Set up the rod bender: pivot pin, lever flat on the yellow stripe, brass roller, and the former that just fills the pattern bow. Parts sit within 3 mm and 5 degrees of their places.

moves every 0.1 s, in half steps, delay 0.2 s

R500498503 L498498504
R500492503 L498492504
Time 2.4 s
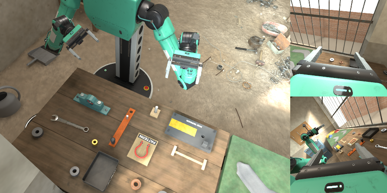C557 R451700441571507430433540437110e375771520 L551673384476507403403507524110e586757453

R500480503e499482499 L500478503e501480499
R498462504e499464501 L500460503e500464500
R498450504e500454500 L498448504e500452497
R498448504e499454493 L498446504e503450494
R499450501e499454493 L500450503e503452494
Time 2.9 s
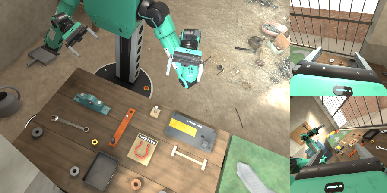C557 R451693441571508430433540437110e375764519 L551666384476507403403507524110e587750452

R499460501e501460504 L500460503e498462504
R500476503e501472516 L498476504e492480512
hold
hold
hold
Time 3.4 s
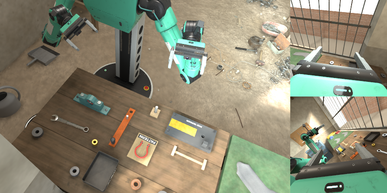C557 R451684441571508430433540437110e375756520 L551658384476508403403507524110e587742453

hold
L498498504
L497506506504500499500
R498498504 L495520507509502498492
L493540510519502494500
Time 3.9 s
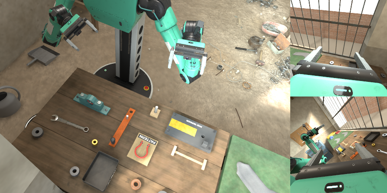C557 R451685441571508430433540437110e375756520 L551659384476509403403507524110e587742453

L490560512527502491494
L485572516532504490500
L484580518534504490494
L484582518537504490500
L484582518539506489493
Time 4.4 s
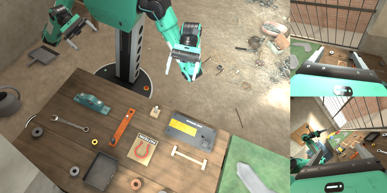C557 R451685441571508430433540437110e375756520 L548675387475533409405508529090e590742459

L487580518539506489500e544476527
L485580519537504490493e554466532
L486580521536504489500e560456532
L485580522536504489494e553456525
L485578522537504490500e553446519
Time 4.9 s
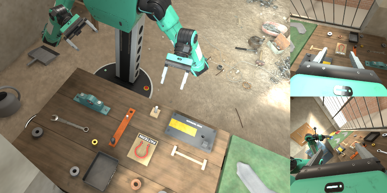C557 R451685441571508430433540437110e375756520 L545695391476561424406506534076e598738465

L486580521537504490493e545448510
L486578521536506489500e537452501
L486578521536506489494e537442496
L488580522534504490500e529446493
L489582521533502491500
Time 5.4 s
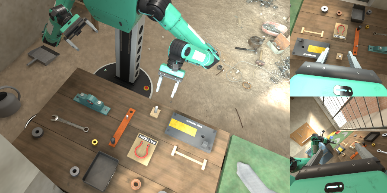C557 R451685441571508430433540437110e375756520 L541717396481585450408503540056e611726469

L492580515521502494500
L495574507511502498500
L498556504
L498536504
L498516504
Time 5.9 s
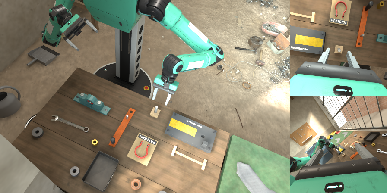C557 R451685441571508430433540437110e375756520 L540740399485594469409500542057e614721471

hold
hold
L500498503
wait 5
L498494504
hold
hold
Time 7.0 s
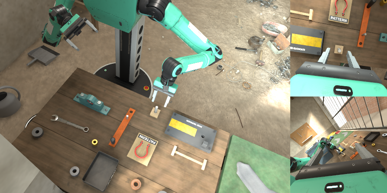C557 R451685441571508430433540437110e375756520 L540742399485594469409500542057e614722473

hold
L497508506499500499494
L497520508499500499486
L494534511
L493542510
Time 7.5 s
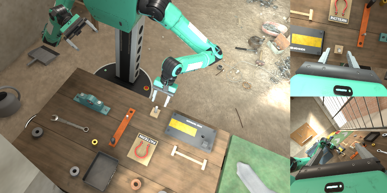C557 R451685441571508430433540437110e375756520 L539742399486594469409500542050e614722473

L493542504
L494538500
L496534496
L496534496
L496528496
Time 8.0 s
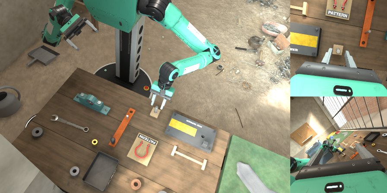C557 R451685441571508430433540437110e375756520 L538753400486594469409500542043e613726477

L497522497
hold
L500502503
hold
L500498503500500500460
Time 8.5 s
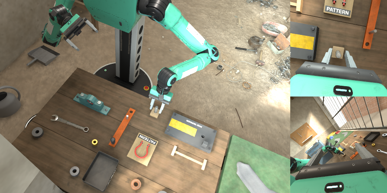C557 R451685441571508430433540437110e375756520 L537760399486594469409500542043e612728478

L499498501500500500460
L499498501500500500460
L500498503500500500480
hold
hold
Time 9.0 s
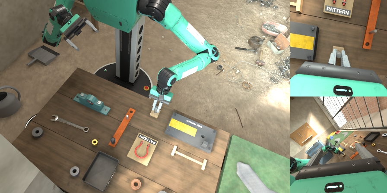C557 R451685441571508430433540437110e375756520 L537760399486594469409500542015e612728478

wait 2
L497486503
L499470501
L501446501
L506426500500498500500
L525418488500490500500
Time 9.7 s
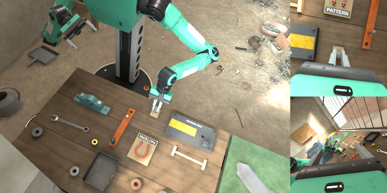C557 R451685441571508430433540437110e375756520 L537756399486594469409500542015e613726476

L546422476500482500500
L569448466500474500500
L582474459499468499500
L588492457499464499500
L590496455499462499500
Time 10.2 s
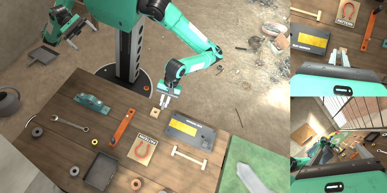C557 R451685441571508430433540437110e375756520 L547740394489594468405500531015e614722472

L591498454500464500500
L591498454500464500500
L590498455499464499500
L591496457499464499500
L591496457499464499500e498496483
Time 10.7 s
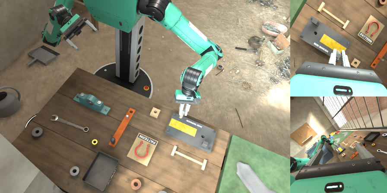C557 R451685441571508430433540437110e375756520 L573739380501594466400499495015e615722474

L590498455499464499500
L584506458499466499500
L576518465499470499500
L549540479499480499500
L522554491499490499500
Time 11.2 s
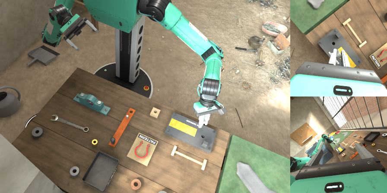C557 R451685441571508430433540437110e375756520 L596741368512594468407500464015e614720470

L504548499
L500532503
L498514504
hold
hold
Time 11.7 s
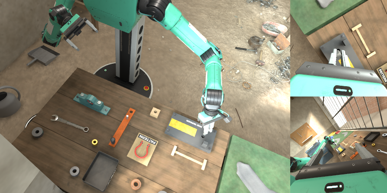C557 R451685441571508430433540437110e375756520 L601752366514594469409500458015e613723471

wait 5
L500504497
L499512493
L499514496
L499510501
L498510504
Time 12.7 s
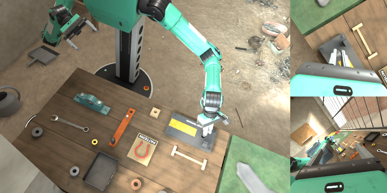C557 R451685441571508430433540437110e375756520 L601754365514594469409500458015e613723471

L498514504
L500516503
L501518501500500497500
L501514501
L501508501
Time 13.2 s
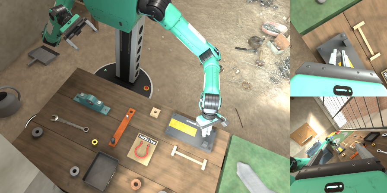C557 R451685441571508430433540437110e375756520 L600759365514594469409500458015e612725471

L501502501
hold
L501498501
hold
L501498501500500500513
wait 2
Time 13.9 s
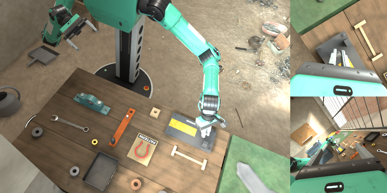C557 R451685441571508430433540437110e375756520 L600760365515594469409500458015e612725471

L497498503499500499500
L498494504
L498484504
L499470501
L494446503
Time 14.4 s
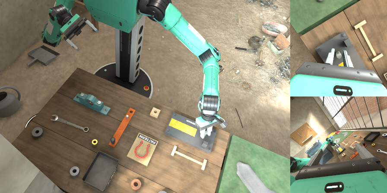C557 R451685441571508430433540437110e375756520 L601760365515594469409500458028e612725472

L483426505500504500504
L449440506497512500500e499488482
L413470507497518500506e492500483
L394490509497522500500e491504481
L389496510497526500504e489504480
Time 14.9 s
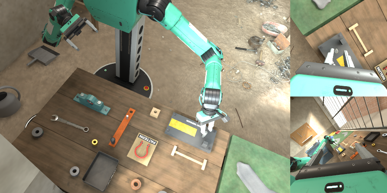C557 R451685441571508430433540437110e375756520 L596748365514594468408500462032e613721469

L391500511499526501500
L389500510499526501503
L389502510496524501500
L389502510496524501503
L388500511499526501500e468518462
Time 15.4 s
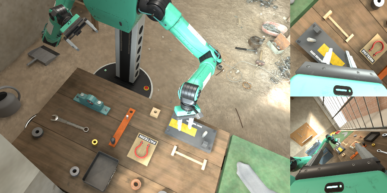C557 R451685441571508430433540437110e375756520 L567747367506593464401500483042e611722463

L388500511499526501504e459524459
L388502511496526501500e456526459
L391502511496526501503e452526460
L389500513499526501500e445530458
L391500511499524501504e439530458
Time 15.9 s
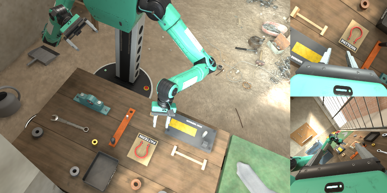C557 R451685441571508430433540437110e375756520 L538748370498592461400500506049e602726453

L388500511496524501500e435530459
L391500511496524501503e432528462
L392506513499524501500e431526466
L401514510499524501500e435524473
L432536509497516500500
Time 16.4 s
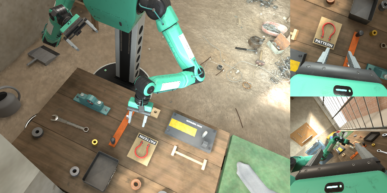C557 R451685441571508430433540437110e375756520 L509749372488591460404500528059e586734442

L466554507497508500500
L488552505
L499534501
L500516503
hold
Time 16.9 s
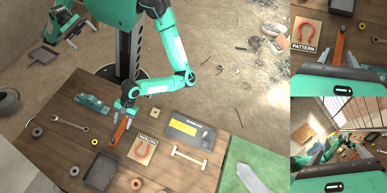C557 R451685441571508430433540437110e375756520 L493759373484590461408501540059e577739441

L499498501
hold
hold
L500498503
hold
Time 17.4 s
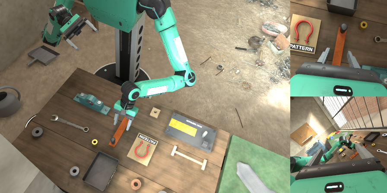C557 R451685441571508430433540437110e375756520 L493761373483590461408500540059e577740442

hold
L500508503500502500500
L498518504
L498528504503502500500
L497532503
L497530503500502500500
L500524503
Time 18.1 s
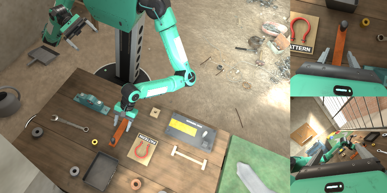C557 R451685441571508430433540437110e375756520 L493766374483591462409500541059e578741443

L500512503
hold
hold
L500498503500500500460
L500498503500500500460
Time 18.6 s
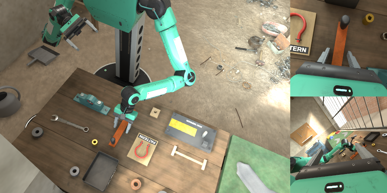C557 R451685441571508430433540437110e375756520 L493770374482591462409500542059e578742445

L501498501500500500460
L501496501500500500466
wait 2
L499496501
L499494501
L499484501
L500468503
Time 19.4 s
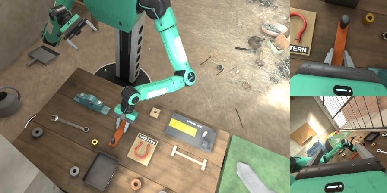C557 R451685441571508430433540437110e375756520 L493770374482591462409500542034e578742445

L501440501499502501500
L507416505499504501500
L522408504499514501500e519470480
L539414504499524499500
L554440505499530499500
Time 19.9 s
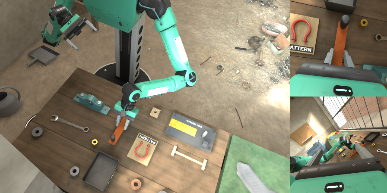C557 R451685441571508430433540437110e375756520 L494760374482591463410499543034e579739442

L561464504499534501500
L564484504499536501500
L565488505499536501500
L563492507499534499500
L563492507499534499500
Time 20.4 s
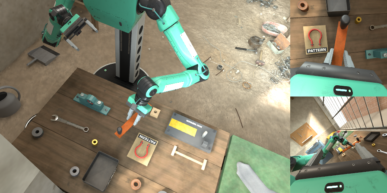C557 R451685441571508430434540437110e375756520 L507748374472591469425499567034e594727444

L562490505500536500500
L564490504500536500500e543458526
L563490507499536499500
L565492508499536499500
L565490508500534500500
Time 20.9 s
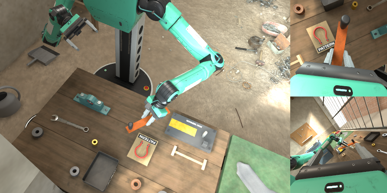C557 R451685441571508430434540437110e375756520 L524747375463591480452499587034e609714451

L563492507500534500500
L563492507499536499500
L566492507499536499500
L566492507500536500500
L565492508500536500500
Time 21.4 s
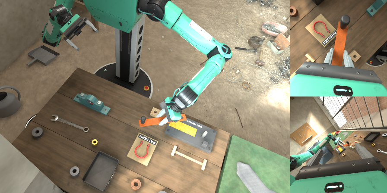C557 R451685441571508430434540437110e375756520 L543746377458591494487500599034e618704458

L565492508500536500500
L565492508500534497500
L566490507500534497500
L565492508500536500500
L559500508500532500500
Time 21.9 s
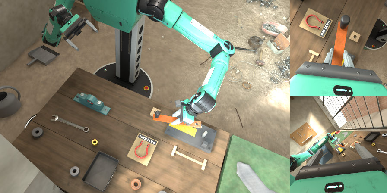C557 R451685441571508430433540437110e375756520 L561745378458591508519500598034e619700459

L552508506500526497500
L531516507501516499500
L510518505500506500500
L498512504
hold
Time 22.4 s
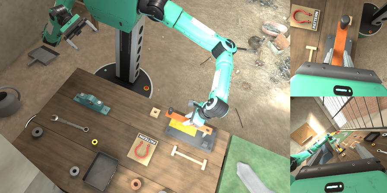C557 R451685441571508430433540437110e375756520 L573747379461590518541500591034e620698459

L500494503
hold
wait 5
L500498506
L500504506501500499500e496508498
L500508506
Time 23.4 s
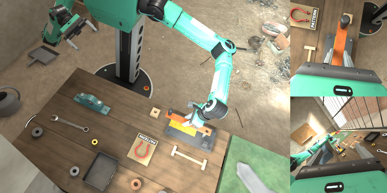C557 R451685441571508430433540437110e375756520 L573750379461591517541500591034e620699459

L498506504
L498508504
L500510503
L500518503
L500522503
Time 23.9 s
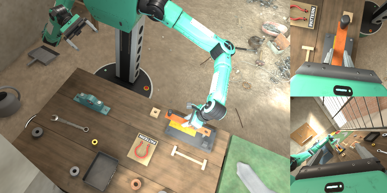C557 R451685441571508430433540437110e375756520 L573753379462591518541499591034e619701459

L498524504
L500522503
L500524503
L500522503
L498516504
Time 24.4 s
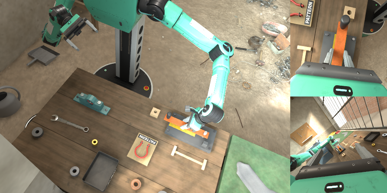C557 R451685441571508430433540437110e375756520 L573760379462591518541499591034e618703459

L500506503
L500498503
L500496503
hold
hold
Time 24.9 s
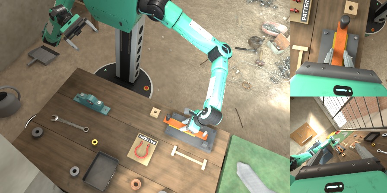C557 R451685441571508430433540437110e375756520 L573765379462591518541499591034e617706459

L500498503500500500512
hold
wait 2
L498492504
L498478504
L497454503
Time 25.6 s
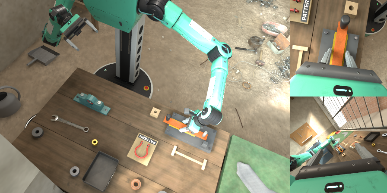C557 R451685441571508430433540437110e375756520 L573764379461590518541499591046e617705459

L491428502500498500500
L468426497500492500500
L431448487500482503500e491500481
L402472482498474504503e480522472
L390488479498470504500e473534471
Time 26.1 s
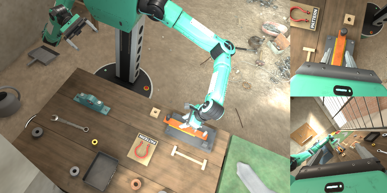C557 R451685441571508430433540437110e375756520 L568751378461591516537499593046e619700458

L390494479500468506500e466542469
L389496477500468506500e459548467
L388498479498470504500e453550464
L388498479498470504500e446554463
L389498477498470504500
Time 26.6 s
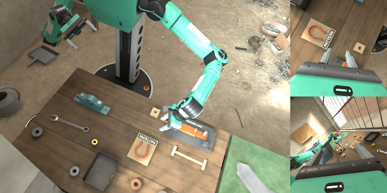C557 R451685441571508430433540437110e375756520 L540749372455589505511500599049e612709451

L389498477498470504500
L389498477498468504503
L390498479498468504500
L390496479497470506500
L389496477497470506500e415544464
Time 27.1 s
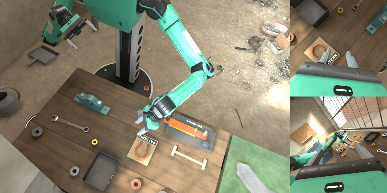C557 R451685441571508430433540437110e375756520 L508749365453588490480501598052e593723438

L392498477498470504500e408542465
L392498477498470504500
L393498479498470504503
L393498479498470504500
L411514484500474503500
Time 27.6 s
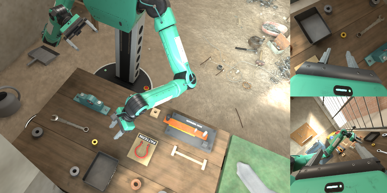C557 R451685441571508430433540437110e375756520 L481749359454586478457500590052e574731431

L442542491499484501500
L472554496499492501500
L492544500
L500526503
hold
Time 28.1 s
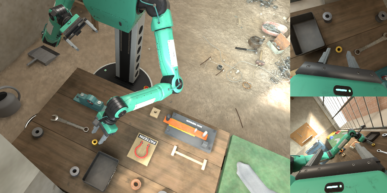C557 R451685441571508430433540437110e376756520 L465758355457585470443500582055e557738428

L500502503
hold
hold
hold
L494508500
L489522497e481512504
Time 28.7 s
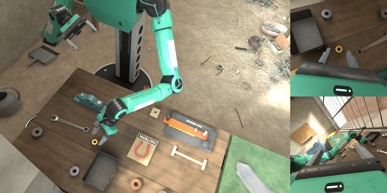C557 R451685441571508430433540437110e375756520 L465760355456585470443500582055e558738429

L485532495
L483534494
L486530494
L489524497
L493512498
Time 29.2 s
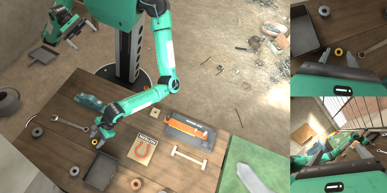C557 R451685441571508430433540437110e375756520 L461768353457585470443500582055e554741430

hold
hold
L500498503500500500460
L500498503500500500460
L500498503500500500460
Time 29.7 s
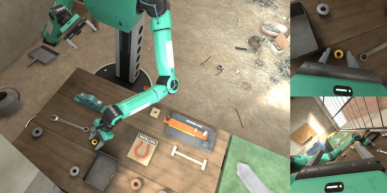C557 R451685441571508430433540437110e375756520 L460770353456585470443500582054e553741430

L500498503500500500473
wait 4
L501484501
L501466501
L507438502499498499500
L517418503500494500500
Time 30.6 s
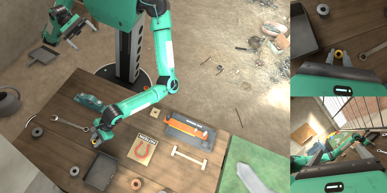C557 R451685441571508430433540437110e375756520 L460767353456585470443500582027e553740429

L542414507500488500500
L570426511500480500500e545488505
L594452514500474500500e560496521
L607476516500472500500
L614492514500470500500
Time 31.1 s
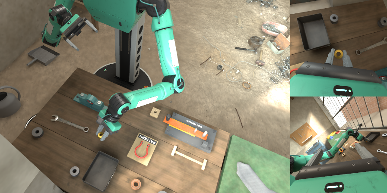C557 R451685441571508430434540437110e375756520 L472749354460585465434500575027e559736428

L614496514500468500500
L613498516500468500500
L613498516500470500500e572490548
L614496517500470497500
L614496517500468497500
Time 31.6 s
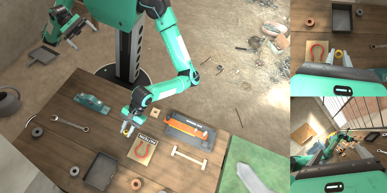C557 R451685441571508430434540437110e375756520 L501748358471585455416500554027e581734438

L614496517500468500500
L613498516500468500500
L613498516500470500500e553480554
L614496517499470499500e547484557
L615496519500468497500
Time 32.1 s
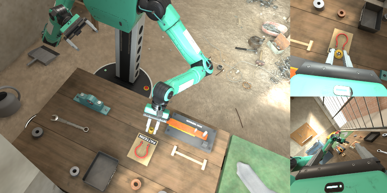C557 R451685441571508430434540437110e375756520 L532747362485585449404500528027e600729453

L615496519501468499500
L614498517500468500500
L612498519500468500500
L614498520500468497500
L614498520500468497500
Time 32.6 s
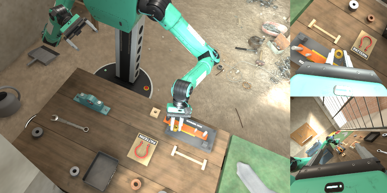C557 R451685441571508430434540437110e375756520 L562747366500585447400499500027e610725468

L605504520501470499500
L590512518500476500500
L555520509499484499500
L521526505
L501516501
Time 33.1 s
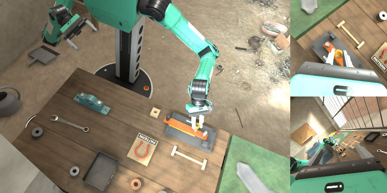C557 R451685441571508430434540437110e375756520 L588749370513585449403500475027e613728481

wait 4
L500498503
hold
hold
hold
L497504503501500501500
L496510504
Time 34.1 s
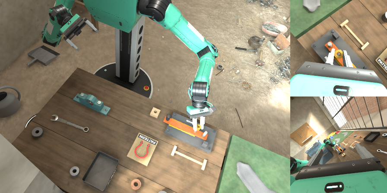C557 R451685441571508430433540437110e375756520 L590752370514585449404500474027e612729483

L497510503
L499510501
L499512501
L500514503
L500514503
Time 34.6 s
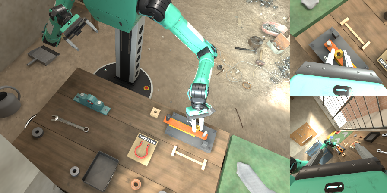C557 R451685441571508430433540437110e375756520 L589755370514585449404500474027e611730483

L500516503
L499518501
L499518501
L500514503
L500508503
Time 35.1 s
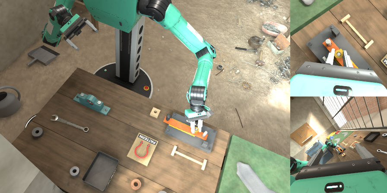C557 R451685441571508430433540437110e375756520 L589761370514585449404500474027e610732484

L500502503
hold
hold
L500502503500500500513
hold
hold
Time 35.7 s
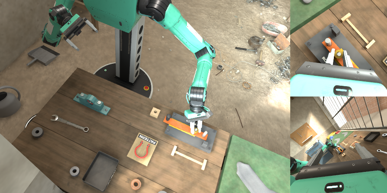C557 R451685441571508430433540437110e375756520 L589762370514585449404500474027e610732485

hold
L499492501
L499480501
L496456501
L489430502500502500500
L463428501500506500503
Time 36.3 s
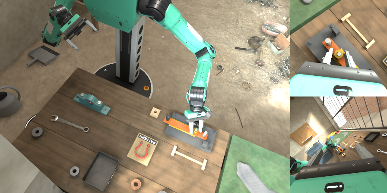C557 R451685441571508430433540437110e375756520 L589760370514585449404500474040e611731484

L426454500500514500500
L400480497500518500500
L388492497500520500500
L385496497500520500504
L387498498500520500500e477506448
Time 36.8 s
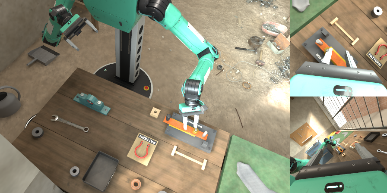C557 R451685441571508430433540437110e375756520 L575749369509585448402500482043e611728477

L387500498499522501500
L387500498499522501500
L387498498501520501505
L384498498501520501500
L384498498499522501500
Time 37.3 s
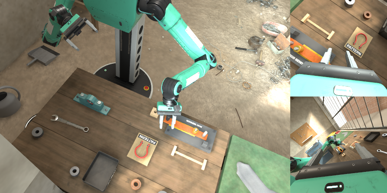C557 R451685441571508430433540437110e375756520 L543749368499585447400501502052e603730460

L387498498499522501500e434532449
L388498500500520500505e427534450
L385498500501520501500e423530452
L387498498500522503500e421526456
L388498500499522501500
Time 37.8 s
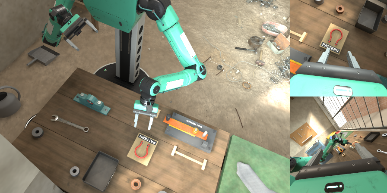C557 R451685441571508430433540437110e375756520 L516749367490585448402500519057e590736448

L388500500499520501504
L387498501500520500500
L387498501500520500500
L388498500500520500500
L388498500499520501505
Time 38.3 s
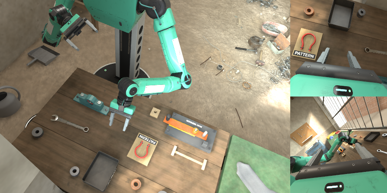C557 R451685441571508430433540437110e376756520 L486749366481585451407500537061e569741437

L388498500499520501500
L388498500500520503500e413500477
L388498500501522501500e410496479
L388498500500522500504
L388498500499520501500
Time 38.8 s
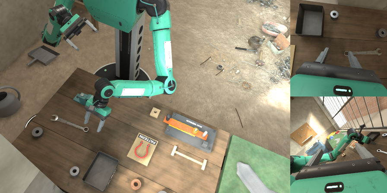C557 R451685441571508430433540437110e376756520 L456749365472585456416500554066e547741428

L390498501499520501503e423472473
L390498501499520501500e428460469
L391496500500520500500
L390498501501520501500
L390500501500520503504
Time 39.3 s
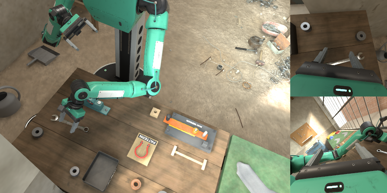C557 R451685441571508430433540437110e376756520 L426750365464585462427500569073e525735422

L392500501499520501500
L411514501499518501500
L442540502500512500500
L473554500
L493544501
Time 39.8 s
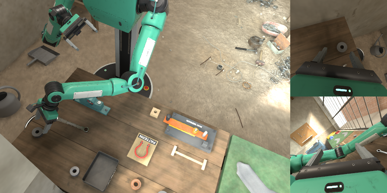C557 R451685441571507430433540437110e376756520 L398751365458585469441500581077e503726420

L501526501500500503500
hold
hold
L503498500
hold
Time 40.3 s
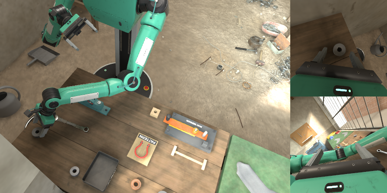C557 R451685441571508430434540437110e376756520 L394760365457585470443500582077e500727422

hold
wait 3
L504498502
hold
hold
hold
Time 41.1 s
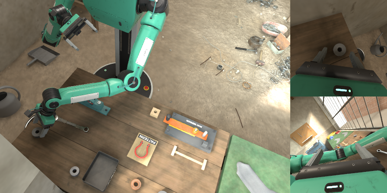C557 R451685441571508430434540437110e376756520 L394761364457585470443500582077e501728422

L496508501
L489518500
L485526498497500500500
L485530498
L489530497
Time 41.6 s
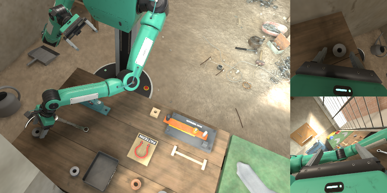C557 R451685441571508430433540437110e376756520 L392763364457585470443500582077e499728423

L493524495
L496510498
hold
L501496501
L503498500500500500460
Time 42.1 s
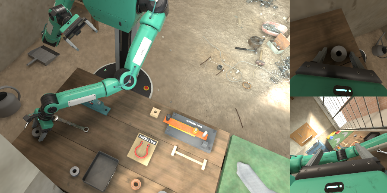C557 R451685441571508430434540437110e376756520 L390770363457585469443500582077e496728424

L503498500500500500460
L501498501500500500460e491502505
L501498501500500500460
L500498503500500500490
L501498501500500500490
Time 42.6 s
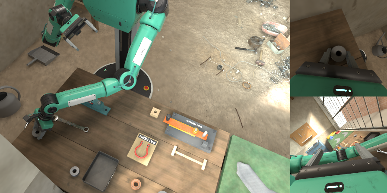C557 R451685441571508430434540437110e376756520 L390770363457585469443500582051e495728425

L501498501500500500490
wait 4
L501484501e500488489
L501468501e507476478
L507438502
L518416502500498500500
L544410500500492500500
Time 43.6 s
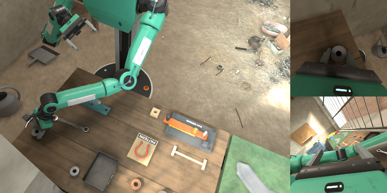C557 R451685441571508430434541437110e375756520 L390767363457585469443501582051e496726423

L571422500501486501500
L595448499501482501500
L609472500500480500500
L615488500500478500500
L615494500500478500500e588528506
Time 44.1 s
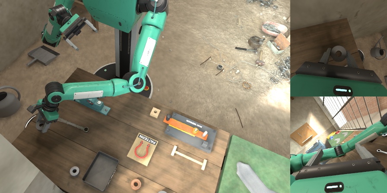C557 R451685441571507430434540437110e375756520 L403749363459585466436500576051e509724417

L615496500500478500500
L615496500500478500500
L615494500500478500500
L616496502500478500500
L616496502500478500500
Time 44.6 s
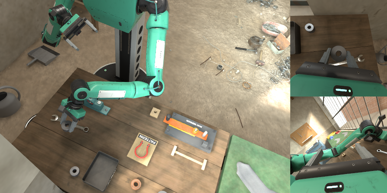C557 R451685441571508430434540437110e375756520 L436747363468585458421500561051e538731419

L615494500500478500500
L615494500499478499500
L615496503499478499500e580500527
L615496503500478500500
L616494502500478500500
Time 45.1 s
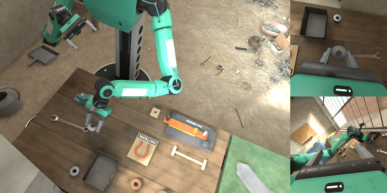C557 R451685441571508430434540437110e375756520 L466747363477585452410500544051e561732425

L616494502500478500500
L615494503500478500500
L615494503500478497500
L613494502500478497500
L612492503500478500500
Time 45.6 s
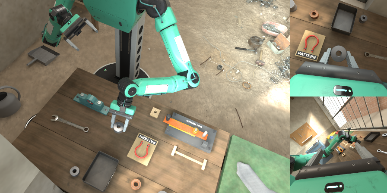C557 R451685441571508430434540437110e375756520 L493746363485585449404499528051e580728432

L612492503500478500500
L613492504499478499500
L610494504499478499500
L610494504500478500500
L613494504500478500500e563436548
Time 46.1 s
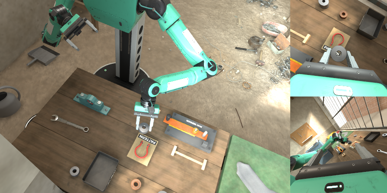C557 R451685441571508430434540437110e375756520 L523746363496585447400500508051e601717443

L613494504500480500500e556438549
L610494504499480499500e545456551
L610492504499478499500e535474552
L612492506500478497500e525504556
L613494507501478499500e515526557
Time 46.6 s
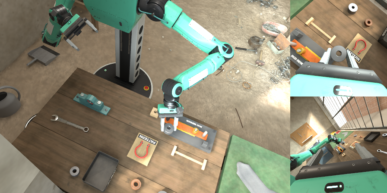C557 R451685441571508430434540437110e375756520 L553745364506585447401499488051e618701456

L614494506500478500500e508536556
L614494506499478499500
L612496506499478499500
L602502507500478500500
L586510508501482499500
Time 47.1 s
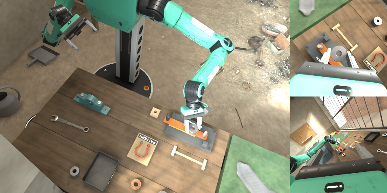C557 R451685441571508430434540437110e375756520 L586744364517585450405500468051e622708474

L551518505500490497500
L517524503
L500514503
hold
L498496504
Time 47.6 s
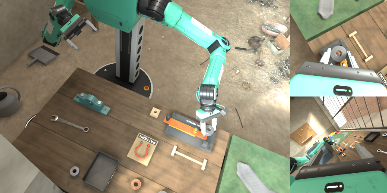C557 R451685441571508430433540437110e375756520 L601749365523585452409500458051e621712478

hold
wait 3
L496494504
hold
hold
hold
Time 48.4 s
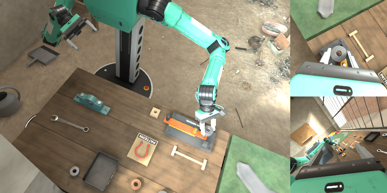C557 R451685441571508430433540437110e375756520 L600749365522585452409500458051e621712478

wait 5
L498500504
L500504506
L500508506499500501500
L500508503
L500510503
L500512503e501496499
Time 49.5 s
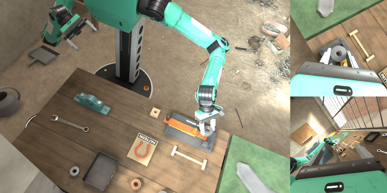C557 R451685441571508430433540437110e375756520 L601751365522585452409500458051e621713479

L498522504
L497528503
L497530503
L500528503
L500520503
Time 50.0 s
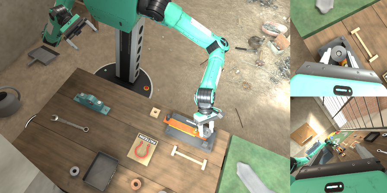C557 R451685441571508430433540437110e375756520 L600758365522585452409499458051e620714479

L500510503
hold
L500498503
hold
hold
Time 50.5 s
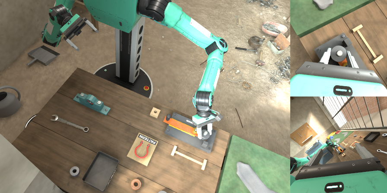C557 R451685441571508430433540437110e375756520 L601762365522585451409499458051e620715480

L500500503500498500512
hold
L500498503500500500500
hold
L497492503
L497482503
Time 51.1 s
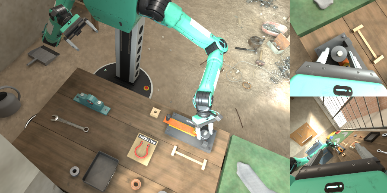C557 R451685441571508430433540437110e375756520 L601762365522585452409500458063e620715480

L500464503
L500444503
L494430511500500500511
L488420525
L483422538500500500516
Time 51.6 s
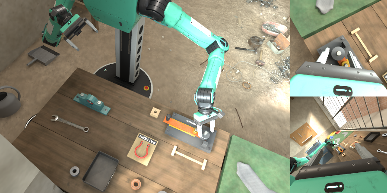C557 R451685441571508430433540437110e375756520 L601754366522585452409500458063e621714479

L481434545
L483450540500500500504e504496516
L488468528
L492482515
hold
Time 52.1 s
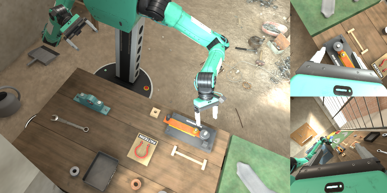C557 R451685441571508430433540437110e375756520 L596737375522585451409499458088e622713483

hold
hold
hold
hold
hold
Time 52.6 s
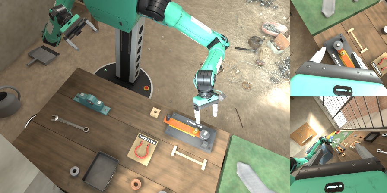C557 R451685441571508430433540437110e375756520 L596736376522585452409500458088e622713484

hold
hold
hold
hold
hold
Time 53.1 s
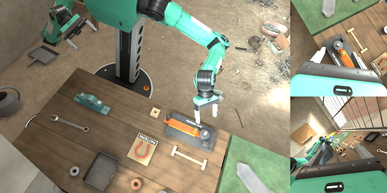C557 R451685441571508430433540437110e375756520 L596736376522585452409500458088e622713484

done
